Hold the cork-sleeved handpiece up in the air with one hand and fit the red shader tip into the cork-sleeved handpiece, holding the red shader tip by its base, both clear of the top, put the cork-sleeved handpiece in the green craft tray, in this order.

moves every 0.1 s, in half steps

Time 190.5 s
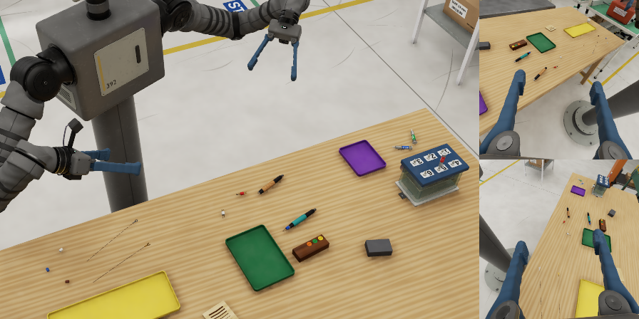C548 R434795519571553546568467434124e336824507 L535804619469550419406498534124e508826715

R500500500500500500486 L500500500500500500486
R504506500500502504500 L500508494502502499500
R511518502497506510471 L500518483505504496471
R523534504494510519500 L499532468510506492500
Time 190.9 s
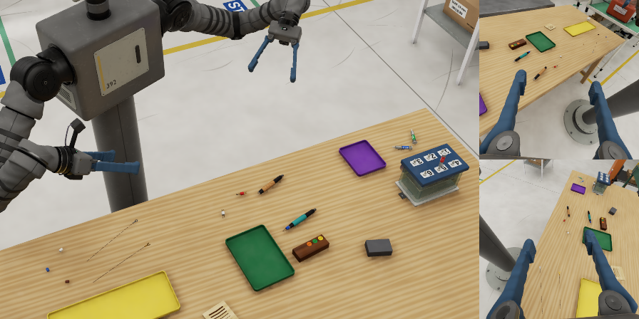C548 R434796520570554546568468433095e336824507 L535805618469551420406498535121e509826715

R532548505491514527486 L498544454514510491461
R536558506489518534500 L497556441517512487500
R541566506487522539485 L497564429520514486485
R543570506486524542500e544458458 L497570422522514485500
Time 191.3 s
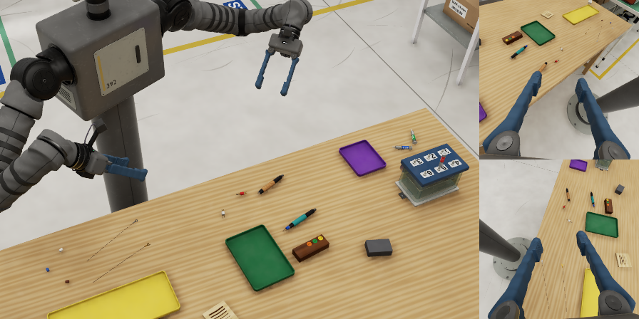C548 R440806521562570536566477429067e338818503 L534814609467561428409501542067e514821713

R543572507486524542485 L496572419522514483485e561464458
R545574507486524542500 L497574416522514483500e562470447
R545572507486524542485 L496574414522514483485e561480433
R545572507484524542500 L498574413522514483500e558488421
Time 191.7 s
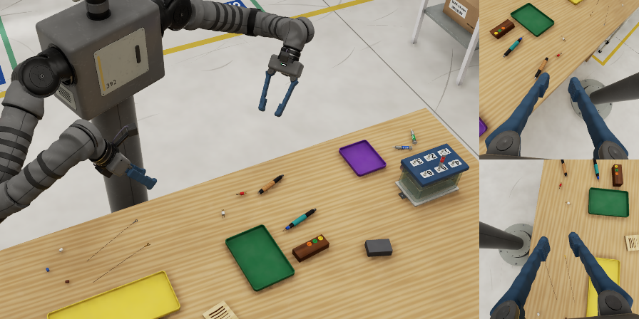C548 R447817522548585523561486422038e348813496 L533825596467572439413502549038e524816706

R545572507484524544500 L498574413522514483500
R544572509484524544500 L498574413522516483500
R544570509486524543500e608458475 L498574413522516483500
R544570509486522542500e607448478 L496574414522516483500
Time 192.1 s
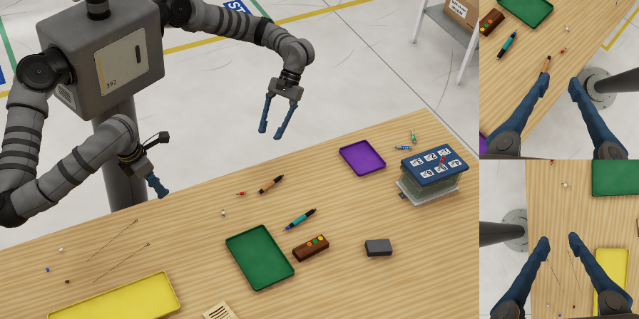C548 R454828523529595511553494415038e365807491 L533837582469581451418503557038e532815691

R543570507486522542500e608438479 L496576414523516481500
R543570507484524542500e610434487 L496578419525518480500
R543570506484524542500e615432494 L497580422527518480500
R541570508484524542500e618436503 L498576430527518480500
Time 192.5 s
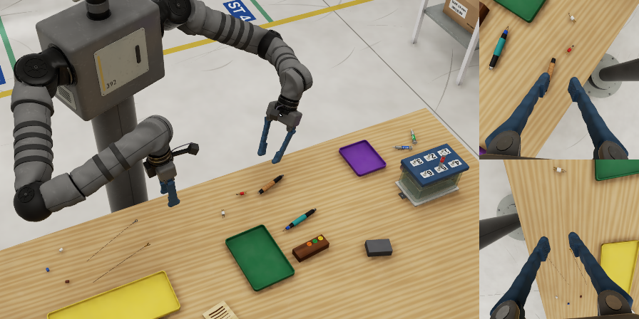C548 R461839525507600502543499410038e382798488 L533849570473590465424502565038e537816673

R541568508486522542500e622438513 L499572441525518480500
R540564509487522539500e619446522 L500564455523516481500
R536558506488520536500e611458529 L501554468520514484500
R532550505488518530500 L501546480517510487500
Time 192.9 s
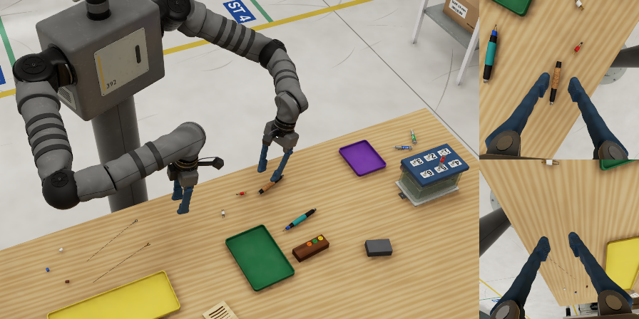C548 R467849526485599495533501405038e401789491 L532859563478595479430500572038e538815659

R525540504490514525500 L500538487510508492500
R517526505 L500528494
R510514503496504508500 L500516496501502497500
hold
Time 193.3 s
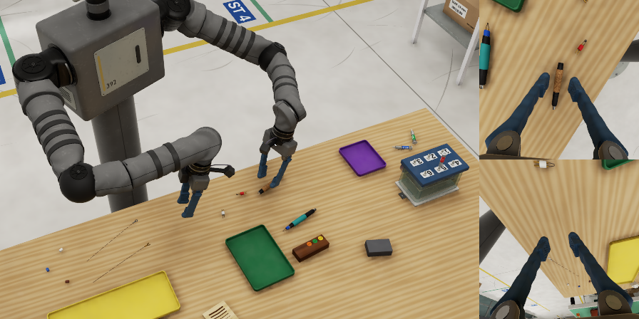C548 R470853526475597493528500404038e411787495 L532863562480596482432500573038e538815655

L500504500
hold
hold
L500502500
L500514500
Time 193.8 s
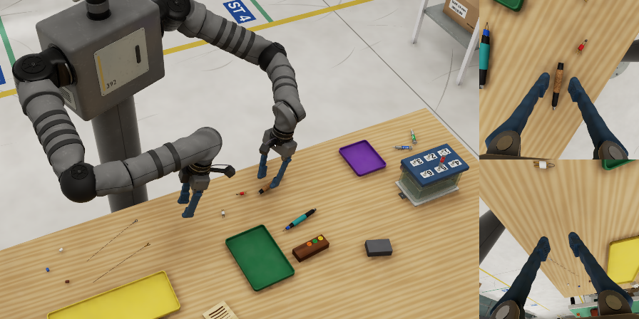C548 R470854526475597493528500404038e411787495 L533864562481597482432500573038e538815655

L503528501
L503538501
L503538501
L500530500
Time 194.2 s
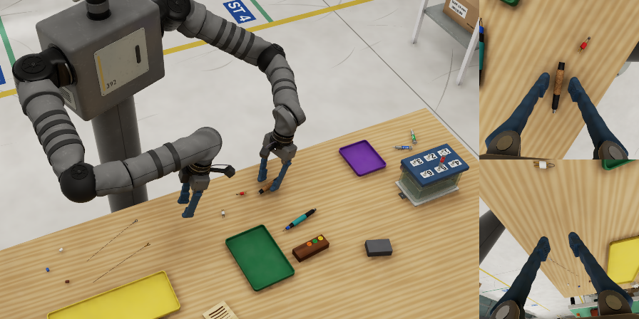C548 R470854526476597493528500404038e411788495 L533868562481597482432500573038e537817656

L500520500
L500512500
hold
L500504500
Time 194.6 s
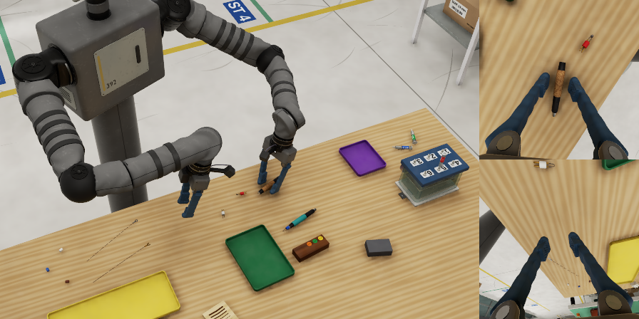C548 R470854526476597493528500404038e411788495 L533871562481597482432500573038e537818656

L500504500500500500490
L500504500500500500490
L500504500500500500490
hold
L499502498500500500490
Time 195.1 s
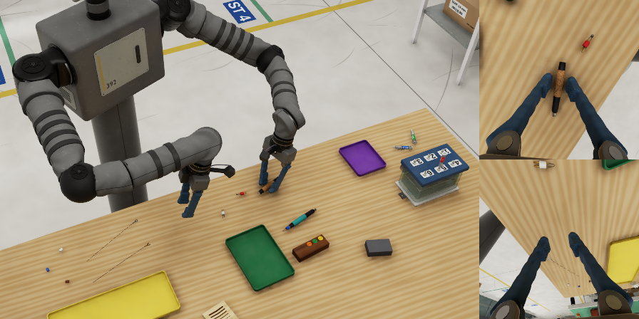C548 R470854526476597493528500404038e411788495 L533871562481597482432500573028e537818656

L500502500500500500490
L500502500500500500490
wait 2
L499500498500500500483
hold
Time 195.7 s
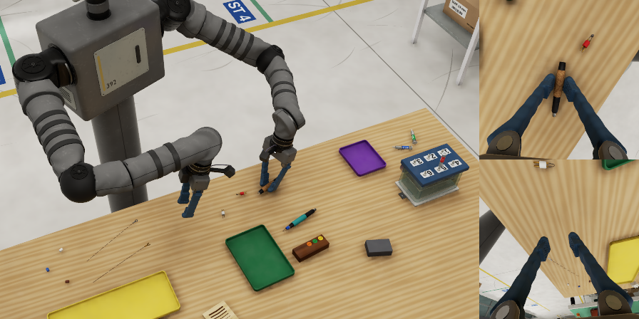C548 R470854526476597493528500404038e411788495 L533871562481597483432500573017e537818656

hold
hold
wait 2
L500498500
L500494500
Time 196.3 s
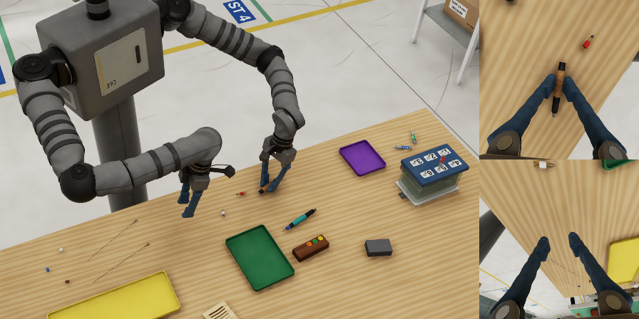C548 R470854526475597493528500404038e411788495 L533871562481597483432500573014e537818655

L500484500
L501476502
L501470502e504492499
L501468502
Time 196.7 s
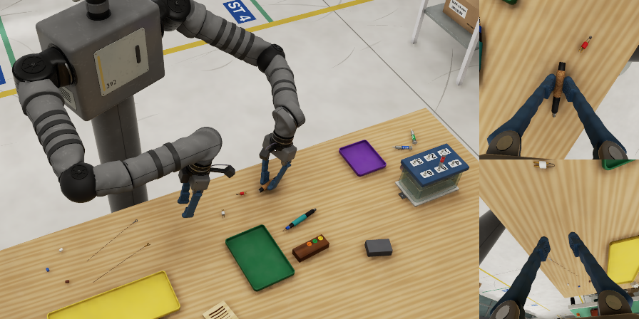C548 R470854526476597493528500404038e411788495 L533868562481597482432500573014e537817656

L500476500
hold
hold
hold
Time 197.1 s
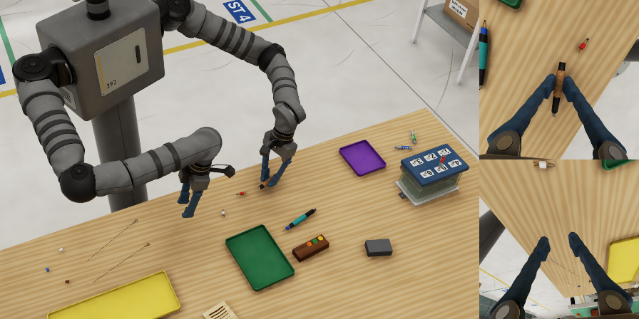C548 R470854526475597493528500404038e411788495 L533865562481597483432500573014e538816655

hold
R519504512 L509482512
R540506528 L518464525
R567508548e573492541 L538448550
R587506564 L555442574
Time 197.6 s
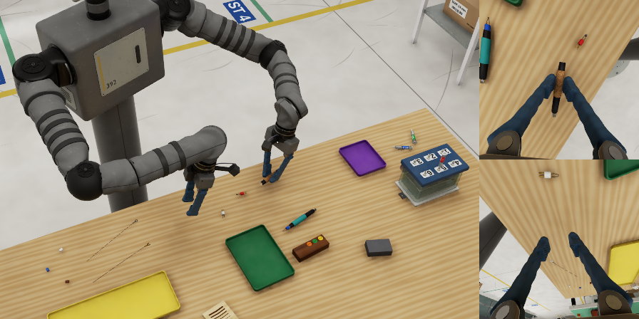C548 R475854530475597493528500404038e416788498 L535861565481597482432500573014e539814658

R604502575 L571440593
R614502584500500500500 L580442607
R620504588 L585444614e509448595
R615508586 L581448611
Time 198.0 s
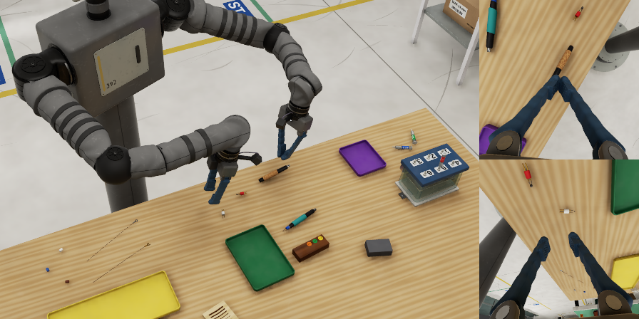C548 R491855541474596493528500404038e433786510 L547852580481597482432500573000e542806672

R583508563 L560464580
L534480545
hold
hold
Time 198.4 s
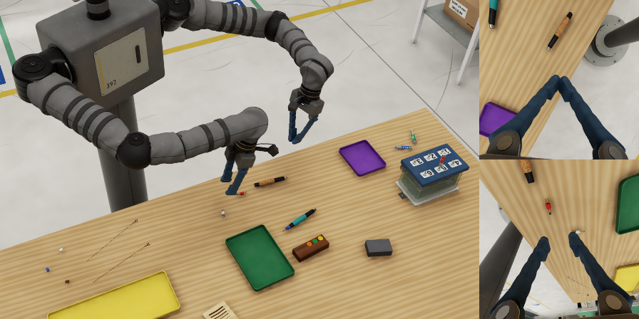C548 R501856549474596493528500404038e442786520 L554848590481596482432500573000e542801679

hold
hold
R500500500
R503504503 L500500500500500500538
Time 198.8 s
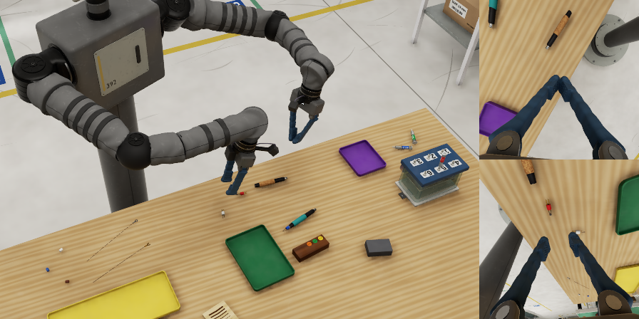C548 R502856549475597493528500404038e442786520 L554848590481597482432500573000e542801680

R512514508
R523524515
R532534522
R535536525
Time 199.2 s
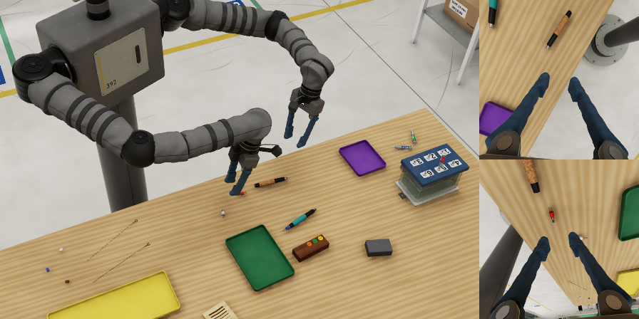C548 R505859552475597493528500404038e444788523 L554848590481597482432500573038e542801679

R532534524
R526526518
R517516511
hold
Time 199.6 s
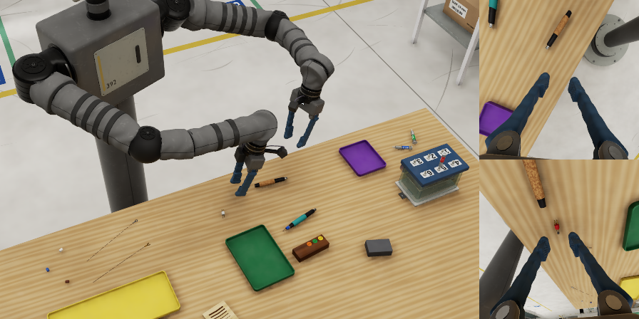C548 R509863554475597493528500404038e448790529 L554848590481597482432500573038e542801679

hold
hold
hold
R503514501
R503526501
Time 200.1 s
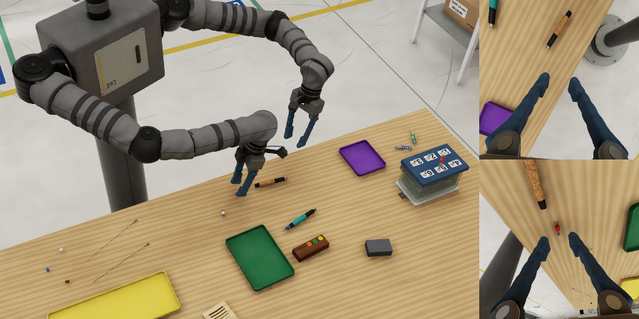C548 R509864554475597493528500404038e448790530 L554848590481597482432500573038e542801680

R503536501
R503536501
R502528499
R501520502
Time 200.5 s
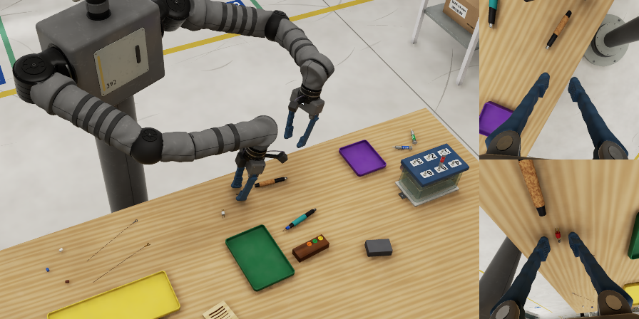C548 R510870555475597493528500404038e448793532 L554848590481597482432500573038e542801680

R500514500
R500510500
R500508500
R500506500
R500506500500500500490
R500506500500500500490
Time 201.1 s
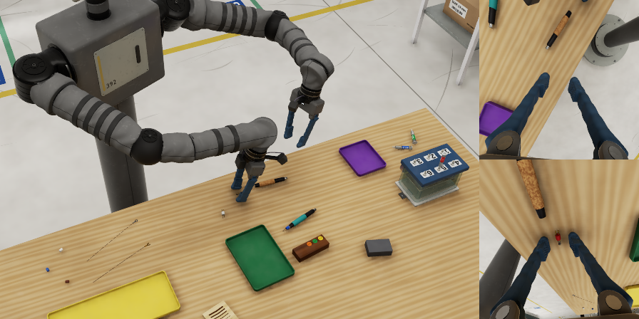C548 R510871555475597493528500404038e448794532 L554848590481597482432500573038e542801680

R500506500500500500490
hold
R500506500500500500469
hold
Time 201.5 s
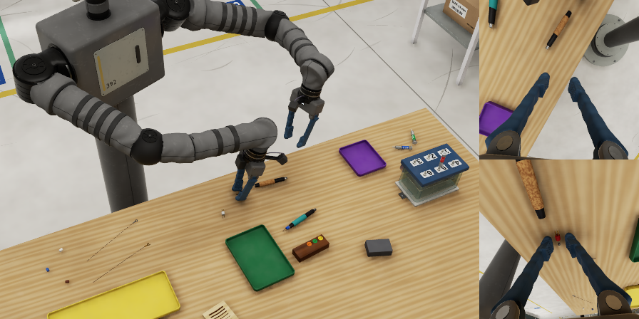C548 R510871554475597493528500404013e448795532 L554848590481597482432500573038e542801680

hold
hold
R500498500
R500492500
R500484500
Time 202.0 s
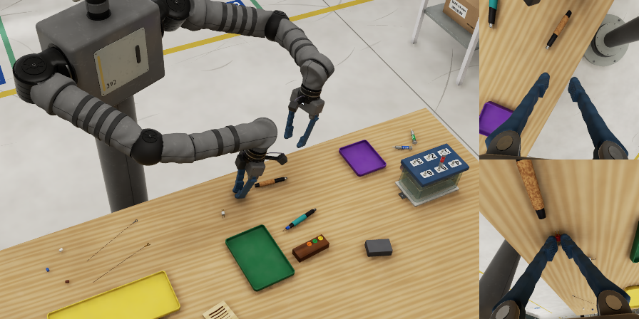C548 R510871555475597493528500404007e448795532 L554848590481597482432500573038e542801680

R500476500
R500470500
R500466500
R500470500
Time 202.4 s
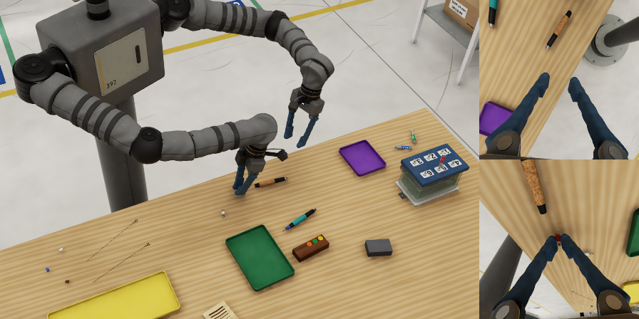C548 R510867555476597493528500404007e448792531 L554848590481597482432500573038e542801680

hold
hold
hold
hold
R488482492 L489506487499506503500
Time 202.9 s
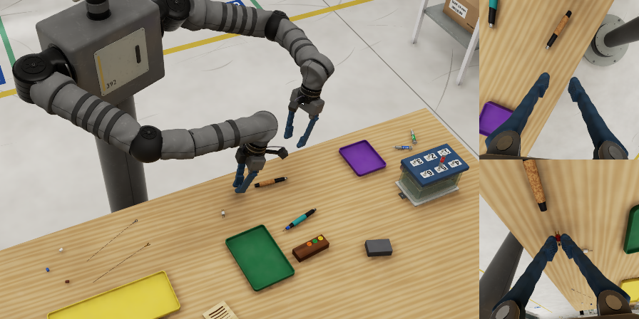C548 R510865555475597493528500404007e448790530 L554848590481597482432500573038e542801680

R474464482e480486463 L476512475499512503500
R450448463 L459518453498520505500
R427442446 L446520439496526506500
R406442430 L434520426495532508500
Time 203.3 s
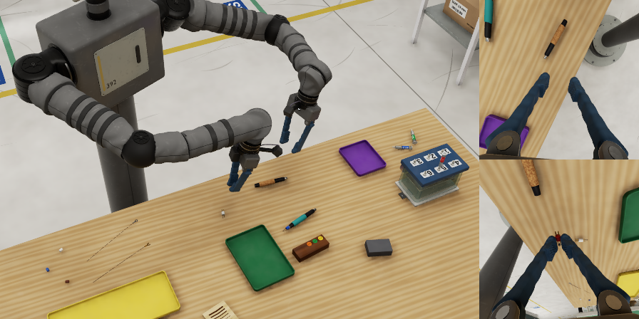C548 R504858550476597492528499404007e443787522 L549850584477596483438499579038e542803675

R392444421 L425524417495536508500
R384444417e400468396 L422528416495538508500
R382446418 L425536419495538508500
R388450422 L440542435495536508500
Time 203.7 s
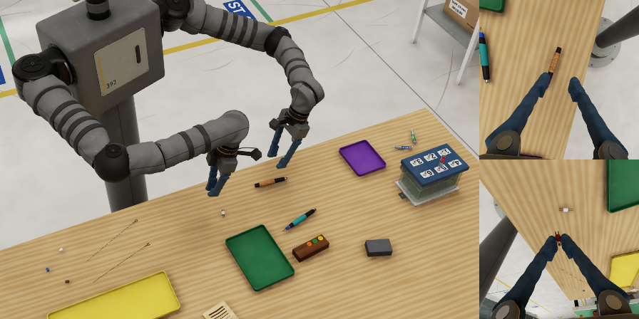C548 R487850538477597493528499404007e428783505 L538854572470594486455499589038e542807662

R399454429 L457548452495532508500e487528443
R419462442 L473546472496524506500e487526464
R438470455 L484542485
R462480473 L493530494
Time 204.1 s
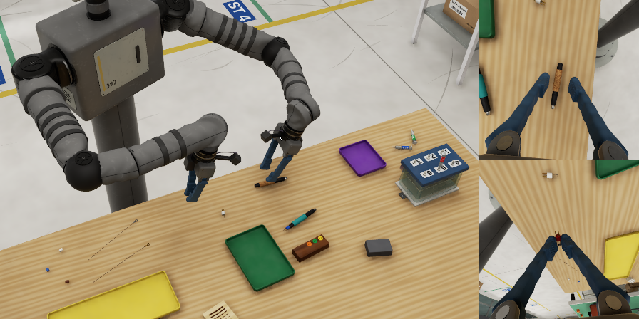C548 R473843528476597493528500404007e414778496 L532861566464593489469500595038e540810655

R480490486 L497518497
hold
hold
hold
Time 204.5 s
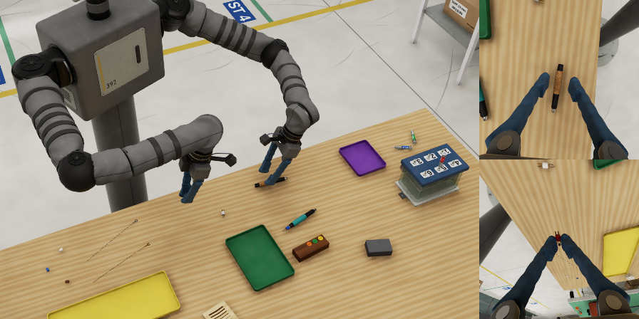C548 R471842527475597493528500404007e412777494 L532863565464593489470500595038e540811654

hold
L500514500
L500528500
L500538500
L501538502
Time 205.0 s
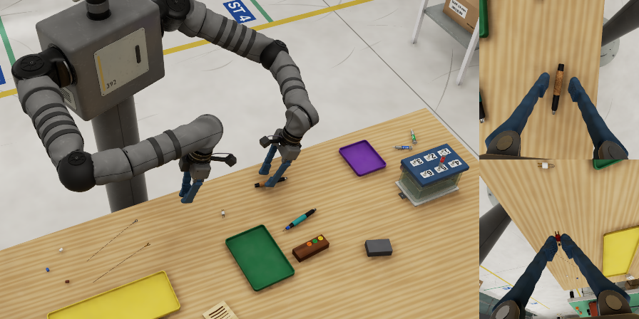C548 R471842526475597493528500404007e412777494 L532866565464593489470500595038e539813654

L501530502
L500520500
L500512500
hold
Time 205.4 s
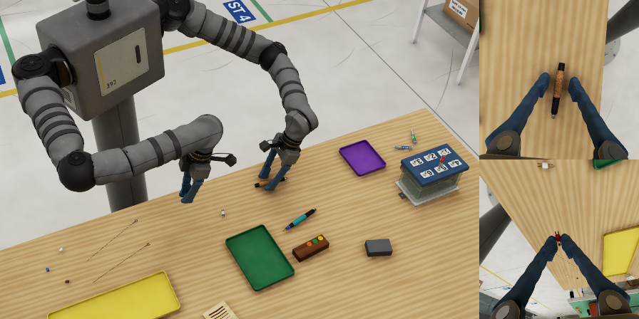C548 R471842526475597493528500404007e412777494 L532870565464593489470500595038e539814655

L500504500
L500504500
L500504500500502500490
L500504500500500500490
L500504500500500500490
L500504500500500500490
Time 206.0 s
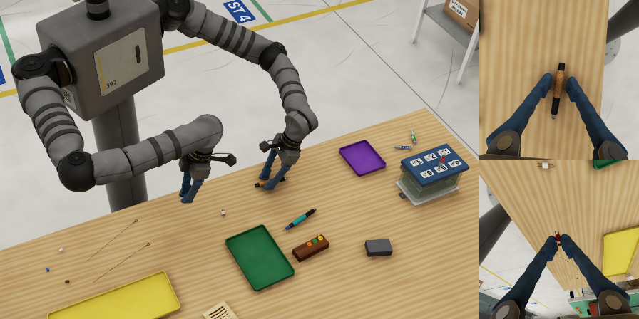C548 R471842527475597493528500404007e412777494 L532871565464593489470500595028e539814655

L500502500500500500490
L500502500500500500490
L500502500500500500490
L500502500500500500479
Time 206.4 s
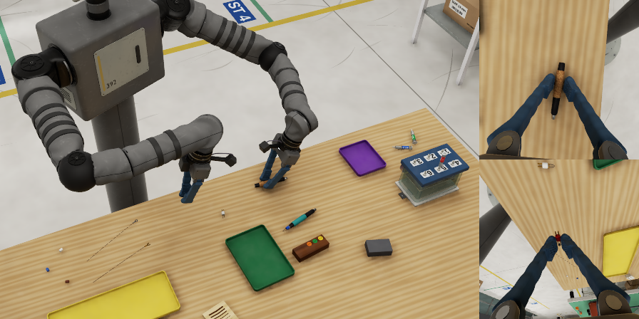C548 R471842527475597493528500404007e412777494 L532871565464593489470500595018e539814655

hold
hold
L500498500
L500494500
L500488500
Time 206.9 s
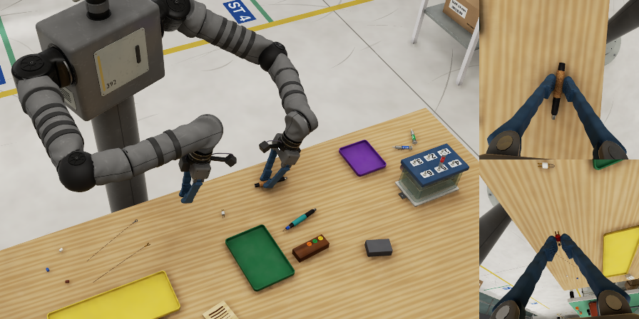C548 R471842526475597493528500404007e412777494 L532871566464593489470500595014e539814655

L500480500
L500472500
L500468500
L500470500
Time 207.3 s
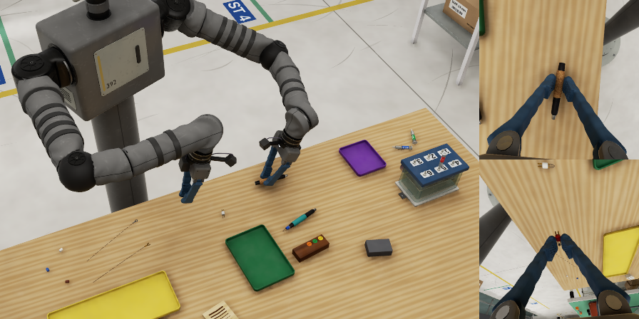C548 R471842526475597493528500404007e412777494 L532867566465593489470500595014e539813655

L500480500
hold
hold
hold
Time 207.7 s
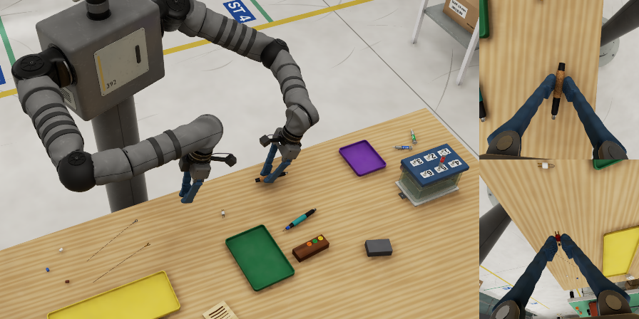C548 R471842526475597493528500404007e412777494 L532865566464593489470500595014e540811655

hold
R502494499499498496500 L499492498503498503500
R503490497497496492500 L499486498505494507500
R505486496498492488500 L497482497509488512500
R509488495496490484500 L494482496513482517500
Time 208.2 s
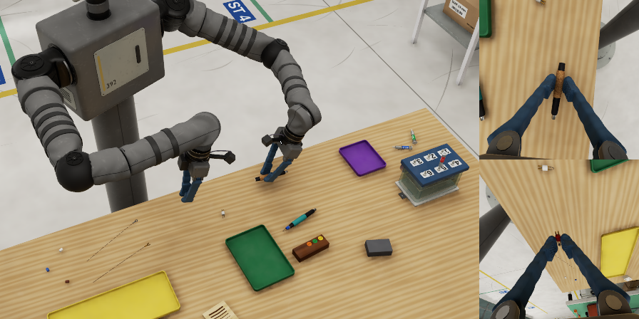C548 R471841526479597491530498405007e411776494 L531863565461592490466496594014e540811654

R512490493495488481500 L493480494517478522500e497500474
R516490492495486474500 L492476490520474525500
R521490488493482470500 L491472486521470528500
R526490484492480467500 L489468483524468530500
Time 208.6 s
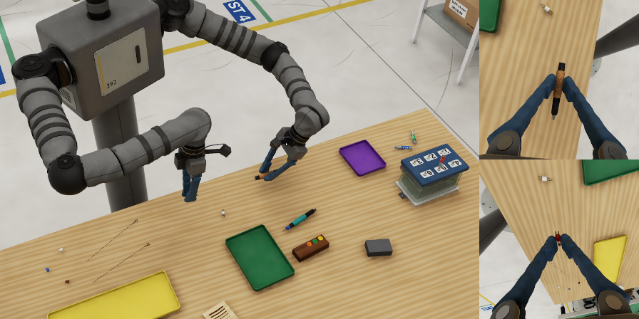C548 R474839525493599487537490408007e407777492 L530859564451587493455482587014e540810649

R532490482491480465500 L489468481524466531500
R537492480493480464500 L485466478524466531500
R540492477492478462500 L485464476524466531500
R544496475492478462500e455536487 L483462472524466531500
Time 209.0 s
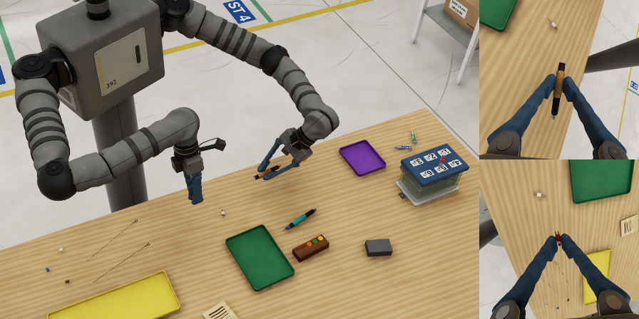C548 R480838521514598483544479413007e400779489 L528854560438578493445462574014e539809643

R548496474491478463500e455538489 L484462469525466533500
R550498473491478463500 L483464466525466533500
R553498470491478463500 L483464466525466533500
R554498472492478460500 L482464464524466531500
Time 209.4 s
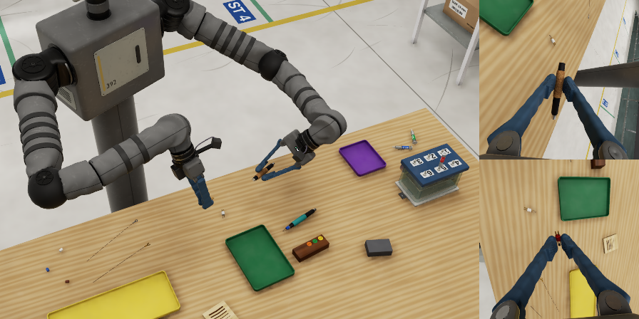C548 R487838517534592481549466420007e394785488 L526848555426567491441443557014e538809637

R555498471492478460500 L482462462524466531500
R557500470492478460500 L481462460524464531500
R557502470490478461500 L481464460523464532500
R557502470491478463500 L481464460523464534500
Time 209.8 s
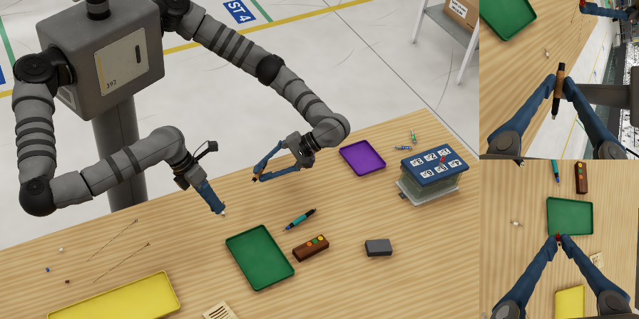C548 R496838513554582483549452427007e387792488 L523842549418556484443427538014e536811633

R558502472490476461500 L483464459523466534500e477530479
R556502473492476462500 L482466458525466533500
R554502474492478460500 L482466458525466533500
R555500475492478460500 L483468459525466533500
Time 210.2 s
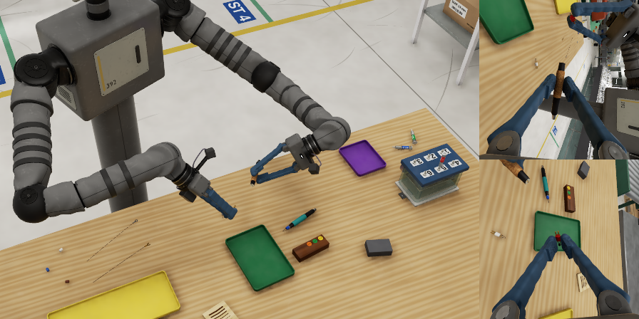C548 R505838509571569487547440436007e381799489 L520837543413543475452414517014e532815629

R554502478492478460500 L485468459525466533500
R550502479492478460500 L485470459524466531500
R547500483490478461500 L485470461524466531500
R546500485490478461500 L485474461523464532500
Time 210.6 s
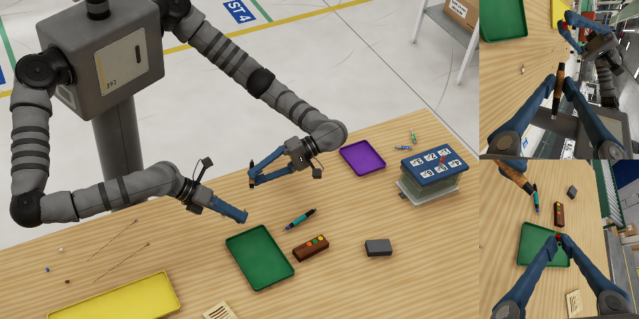C548 R513838505584553493541428444007e377807491 L517832537412533465466406498014e528821628

R543498489491478463500 L488474462523464534500
R539498490492478462500 L489476464523464534500
R534496494492478462500 L491478465525464533500e454554496
R529494498492478462500 L492480467525466533500
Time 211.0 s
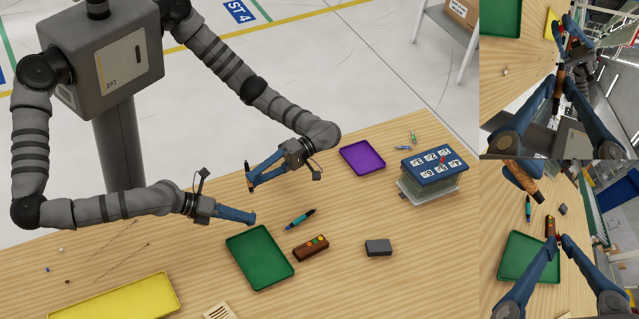C548 R519838504593536502532418452007e375813493 L516829531416523452485403480014e523828628

R524492502493480464500 L493484469524466531500
R520492503492482467500 L496486472523468532500
R515490505493484470500 L498490477521470528500
R511492507495486474500 L499492481519472527500
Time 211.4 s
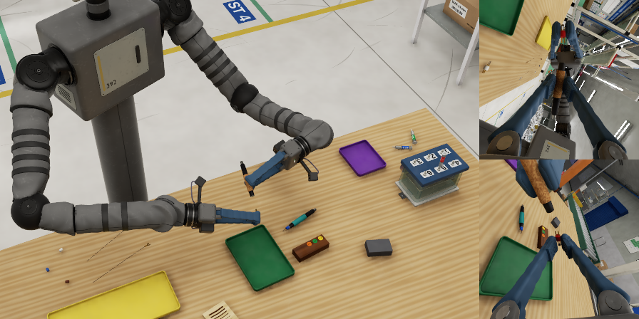C548 R522836505598519511522412458007e376813493 L515827527422516440505406468014e515836628

R506490511495488481500 L501494485515476522500
R504488516496492484500 L500496487513480519500
R499488520 L502498489509486514500
R496490518 L500500489
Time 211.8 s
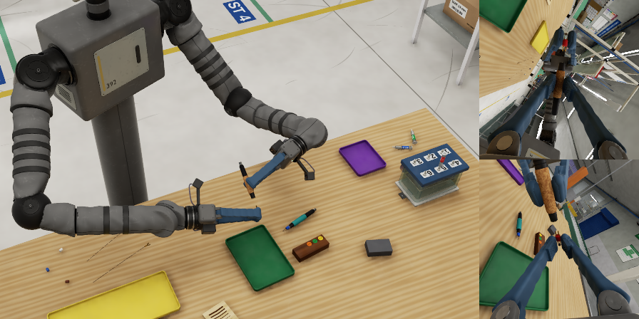C548 R523835507598512514517410461007e377812493 L515826525427513433518409462014e510841628

R496492512499498498500 L501500491504496505500
hold
hold
hold
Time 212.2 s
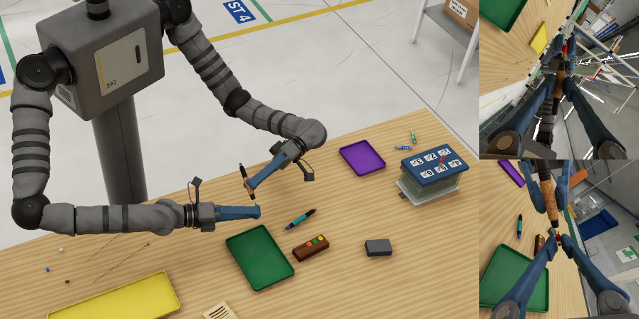C548 R522834508598511515516409461007e376813493 L515826524427513433519410461014e509841627

hold
R499500503
R496498508499500503500
R495496510500500504500
R495496510
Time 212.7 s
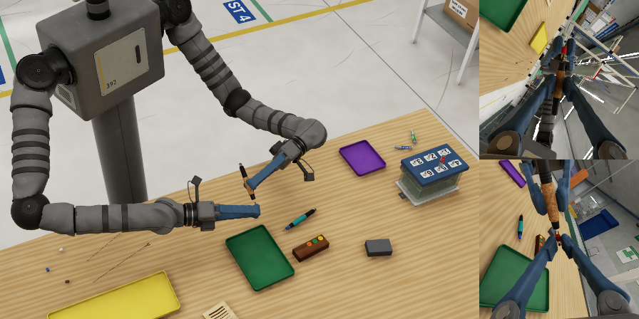C548 R522834509598512515517409461007e376813493 L515826524427513433519410461014e509841627

R496496508
R496496508
R496496508
R496496508
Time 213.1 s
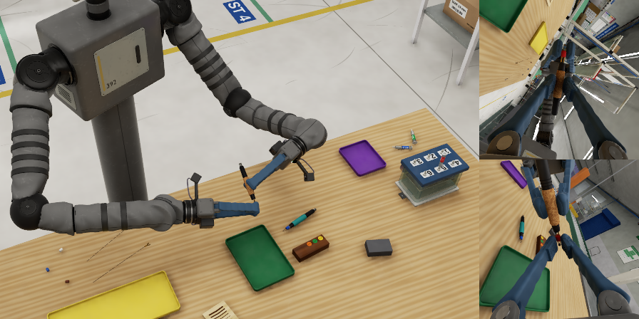C548 R521833510598513515518410461007e375814494 L515826524427513433519410461014e509841627

R496496508
R497496510
R497494510
R497496510500498500500
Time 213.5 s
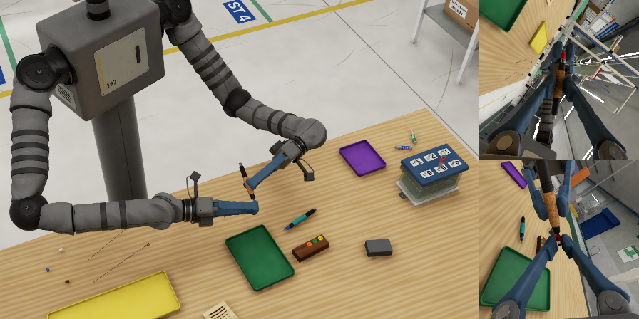C548 R521833511598514515518410461007e374815494 L515826524427513433519410461014e509841627

hold
hold
hold
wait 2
R498498507
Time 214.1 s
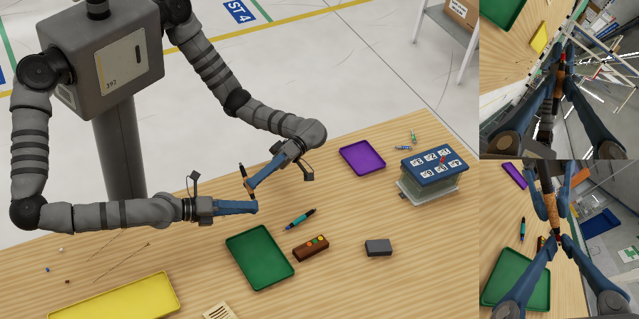C548 R521832511598514515519410461007e374814494 L515826524427513433519410461014e509841628

R495496510
R494494513
R495494515
R495492517
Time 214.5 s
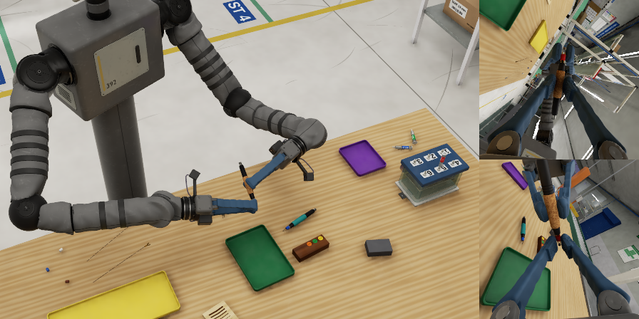C548 R520832512598514515519410461007e374815494 L515826524427513433520410461014e509841628

R494492519
R493490522
R493490522
hold
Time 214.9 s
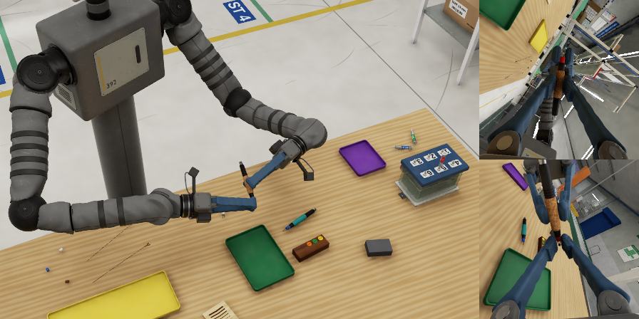C548 R519831513598514514519410461007e373817495 L515826524426513434520410461014e510841628

R497494516
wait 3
R500494513
R502496510
R503498508
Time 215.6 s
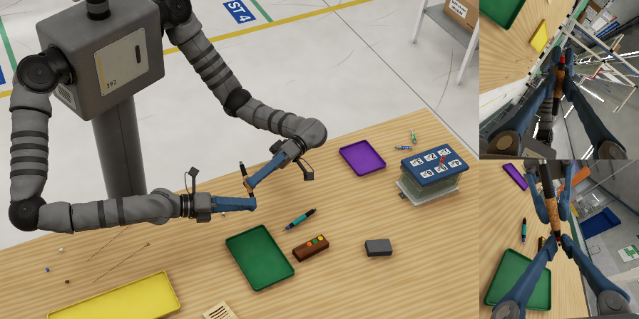C548 R520831513598514514519410461007e373817495 L515826524426513433519410461014e510841628

R503500503
R503500501
R504502499
R505502496
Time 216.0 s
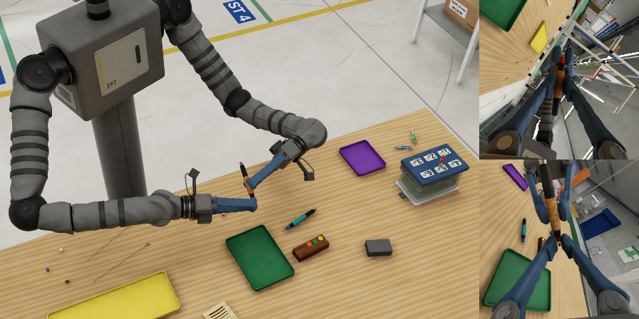C548 R520832513598514515519410461007e373816494 L515826524427513433519410461014e510841628

R505504496
R504502494
L497500499
L497500499500500500500
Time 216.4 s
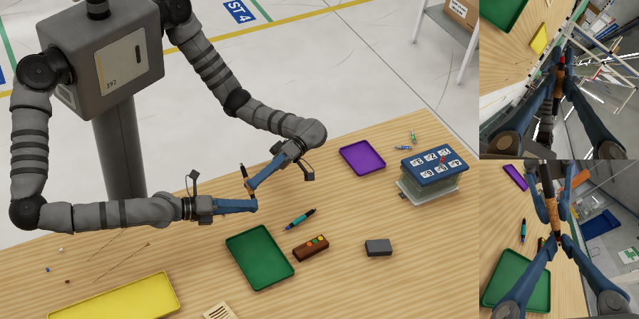C548 R520832512598513516519410461007e374814494 L516826524428513432519410461014e509841628

R503502497
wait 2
R500500500
R501498502500502500530
R499498503
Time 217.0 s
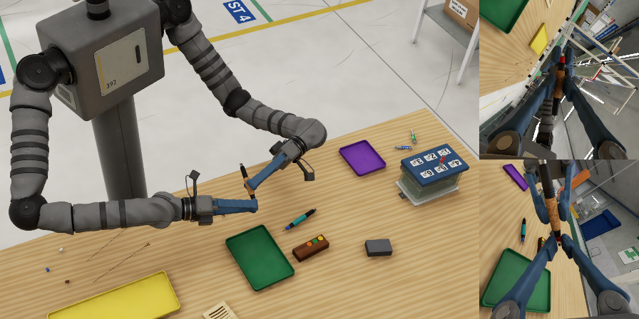C548 R520832512598513516519410461007e374814494 L515826523428514432519410461014e509841628

hold
hold
hold
hold
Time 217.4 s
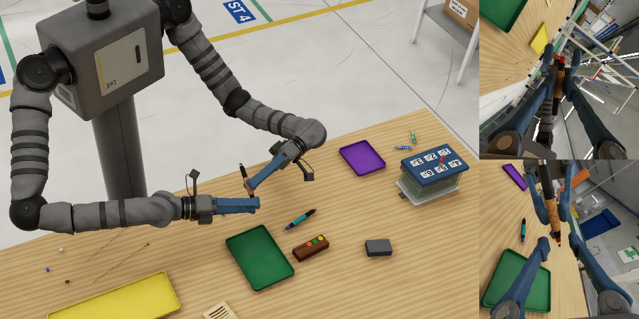C548 R520832512598513515518410461038e374816494 L515826524427513432519410461014e509841627

R497500499
R479502489
R455502476
R420504463
R393504454
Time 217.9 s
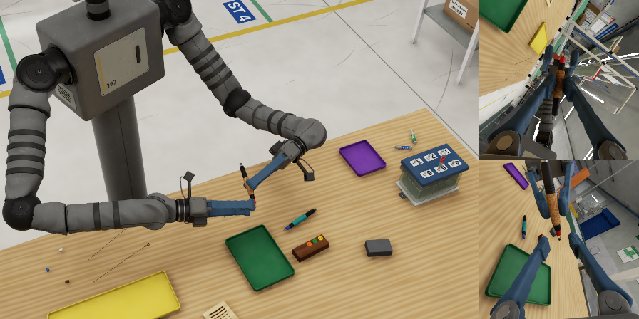C548 R515832510598513515518410461038e369813493 L515826524428513432519410461014e509841627

R374504453 L500506496502500493500
R364502454 L501512491505500485500
R359502458 L503520484511500477500
R361502459 L505526479512500470500
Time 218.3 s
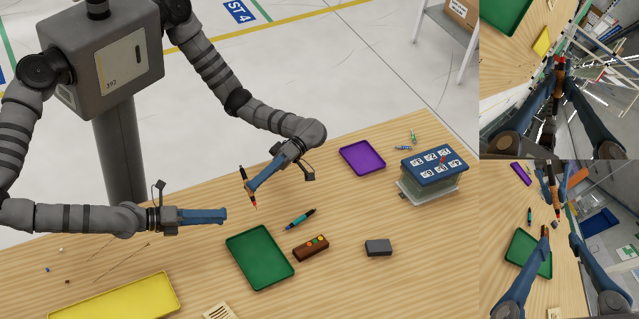C548 R495833503598513515518410461038e351802491 L515828522428519433514410460014e511840627

R378502464 L507530472516502462500e524470485
R400502471 L508534469518502457500
R435502481 L508536465519500454500
R464502490 L510538464519500454500
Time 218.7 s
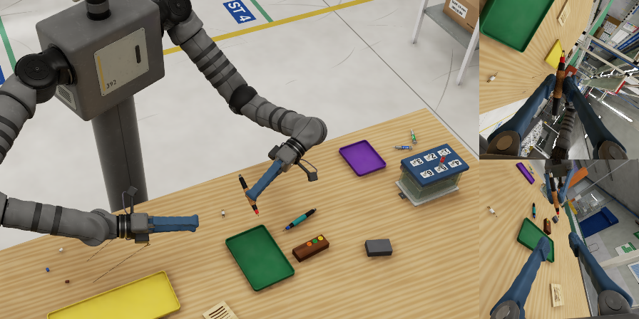C548 R478833498598513515518410461038e337792492 L516832518434539436495413452014e515835625

L512538464519500453500
L514536463519500453500
L512536464519500453500
L512536464519500453500
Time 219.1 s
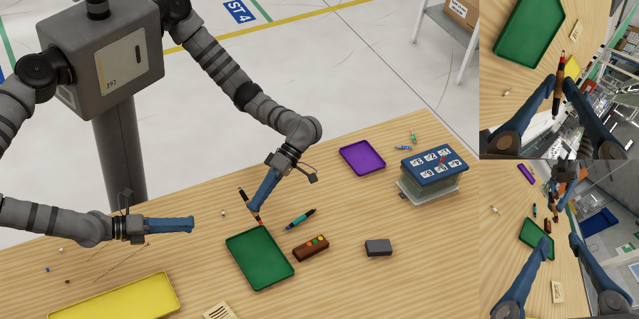C548 R477833497598513515518410461038e336791492 L518838512446560441474422443014e518829621

L511534462519500453500e521450471
L512534464521500452500e525444469
L512534464521500452500e525438469
L513534465519500453500e520438467
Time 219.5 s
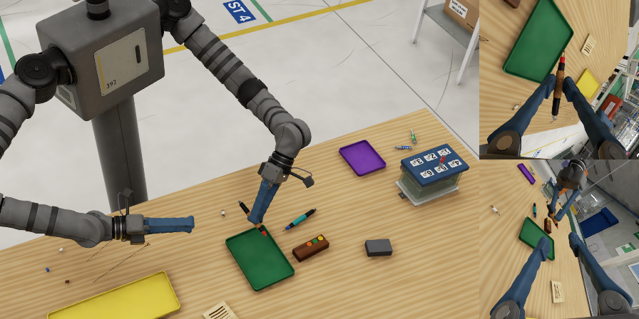C548 R477833497598513515518410461038e336791492 L519844506463578449456437436014e522820616

L513534465519502453500e515438465
L514534467519502453500e509438460
L512536470519500453500e504438458
L513536472519500453500e499440456
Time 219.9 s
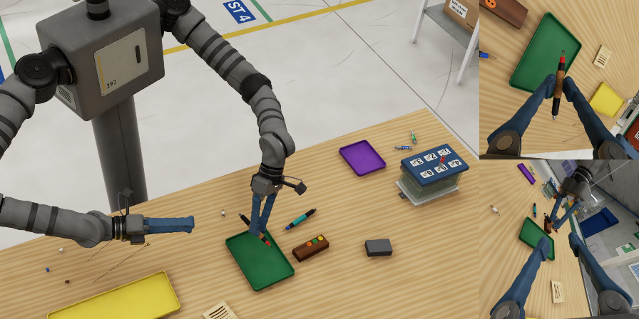C548 R477833497598513515518410461038e336791492 L521849501484589457442457431014e523811610

L512536474519500453500e491440452
L513534476519502454500e486442450
L512534481519500454500e479444448
L511534483518500455500e475448450
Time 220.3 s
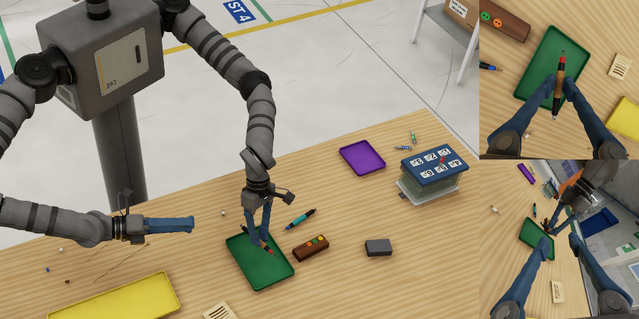C548 R477833497598513515518410461038e336791492 L523854498504594466434476428014e521802602

L510532486515500460500e473456455
L508532488513502465500e474462458
L508536493509500478500e478474470
L504538494e484484480
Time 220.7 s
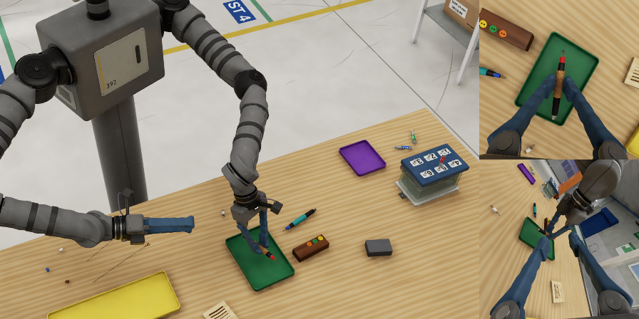C548 R477833497598513515518410461038e336791492 L524860495525593474431498427014e517796595

L503530497
hold
L500506500
hold
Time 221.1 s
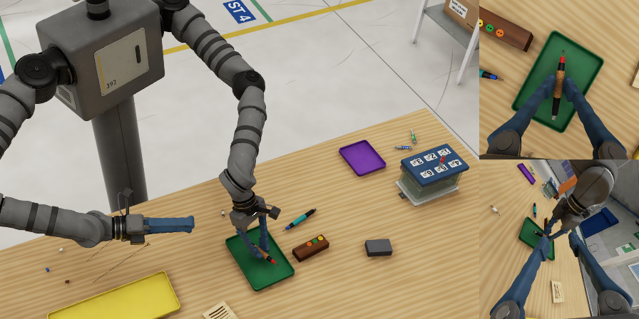C548 R477833497598513515518410461038e336791492 L525864495527593475431500427014e516795594

hold
L500512500e499498498
L500524500e497498497
L500532500e496498495
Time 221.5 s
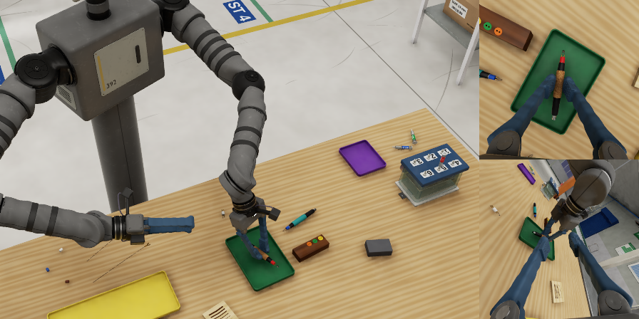C548 R477833497598513515518410461038e336791492 L525866495527593475432500427014e516795594

L497530499e496500495
L500524500e497498497
L500516500500500500511e499496496
hold
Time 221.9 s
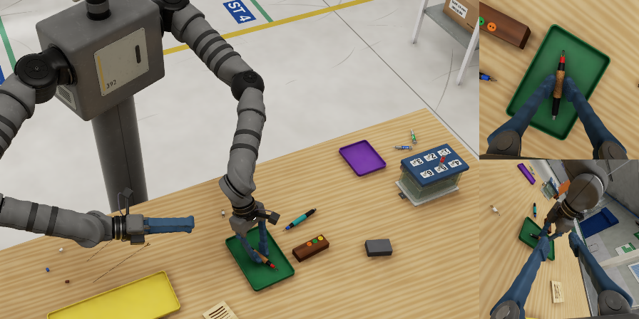C548 R477833497598513515518410461038e336791492 L525870495527593475432500427014e516795593

L500504500
hold
hold
hold
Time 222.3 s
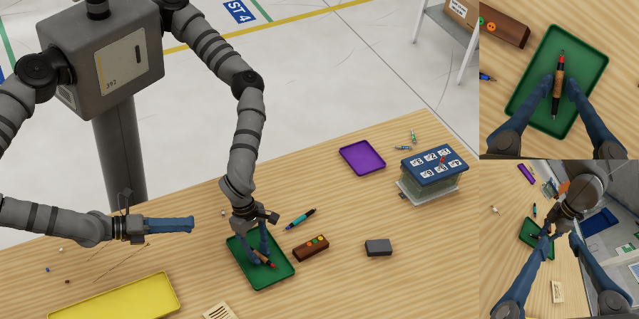C548 R477833497598513515518410461038e336791492 L525870495527593475432500427025e516794593

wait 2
L499492503
L497478503
L494456507
L492436507500500500535
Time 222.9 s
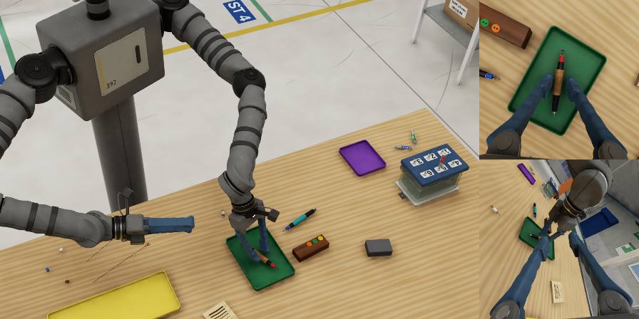C548 R477833497598513515518410461038e336791492 L524866495527593475432500427025e517792594

L489416510
L488402513
L486396514
L486398514
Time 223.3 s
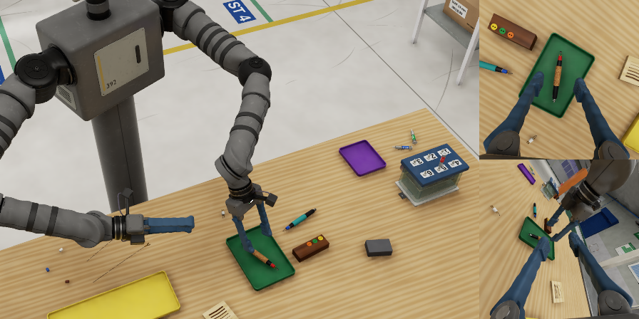C548 R477833497598513515518410461038e336791492 L522851497527593474431500427060e520784595

L489412510
L490428508
L494452507
L497474503
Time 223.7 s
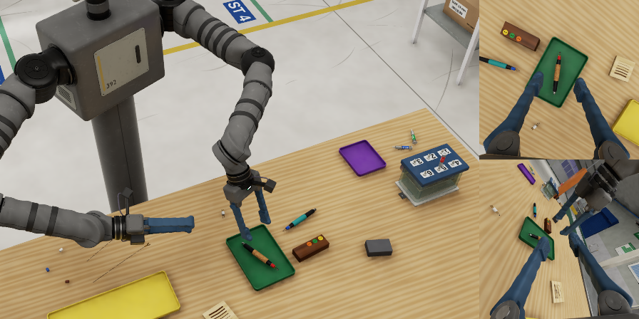C548 R477833497598513515518410461038e336791492 L521841498527593474431500427060e522776596

hold
hold
hold
hold
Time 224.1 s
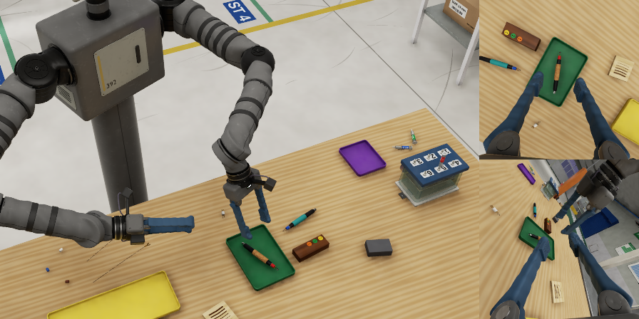C548 R477833497598513515518410461038e336791492 L521840499527593475432500427060e522776596

hold
hold
hold
hold
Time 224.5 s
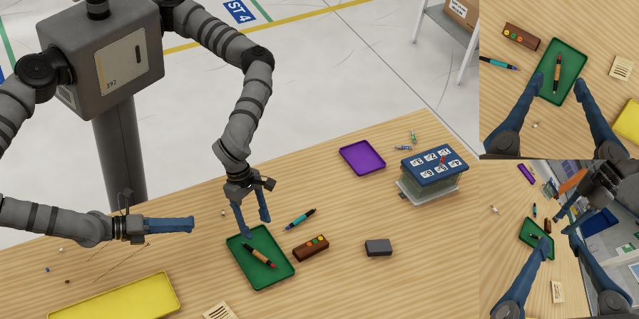C548 R477833497598513515518410461038e336791492 L521840499527593475432500427060e522776596

done
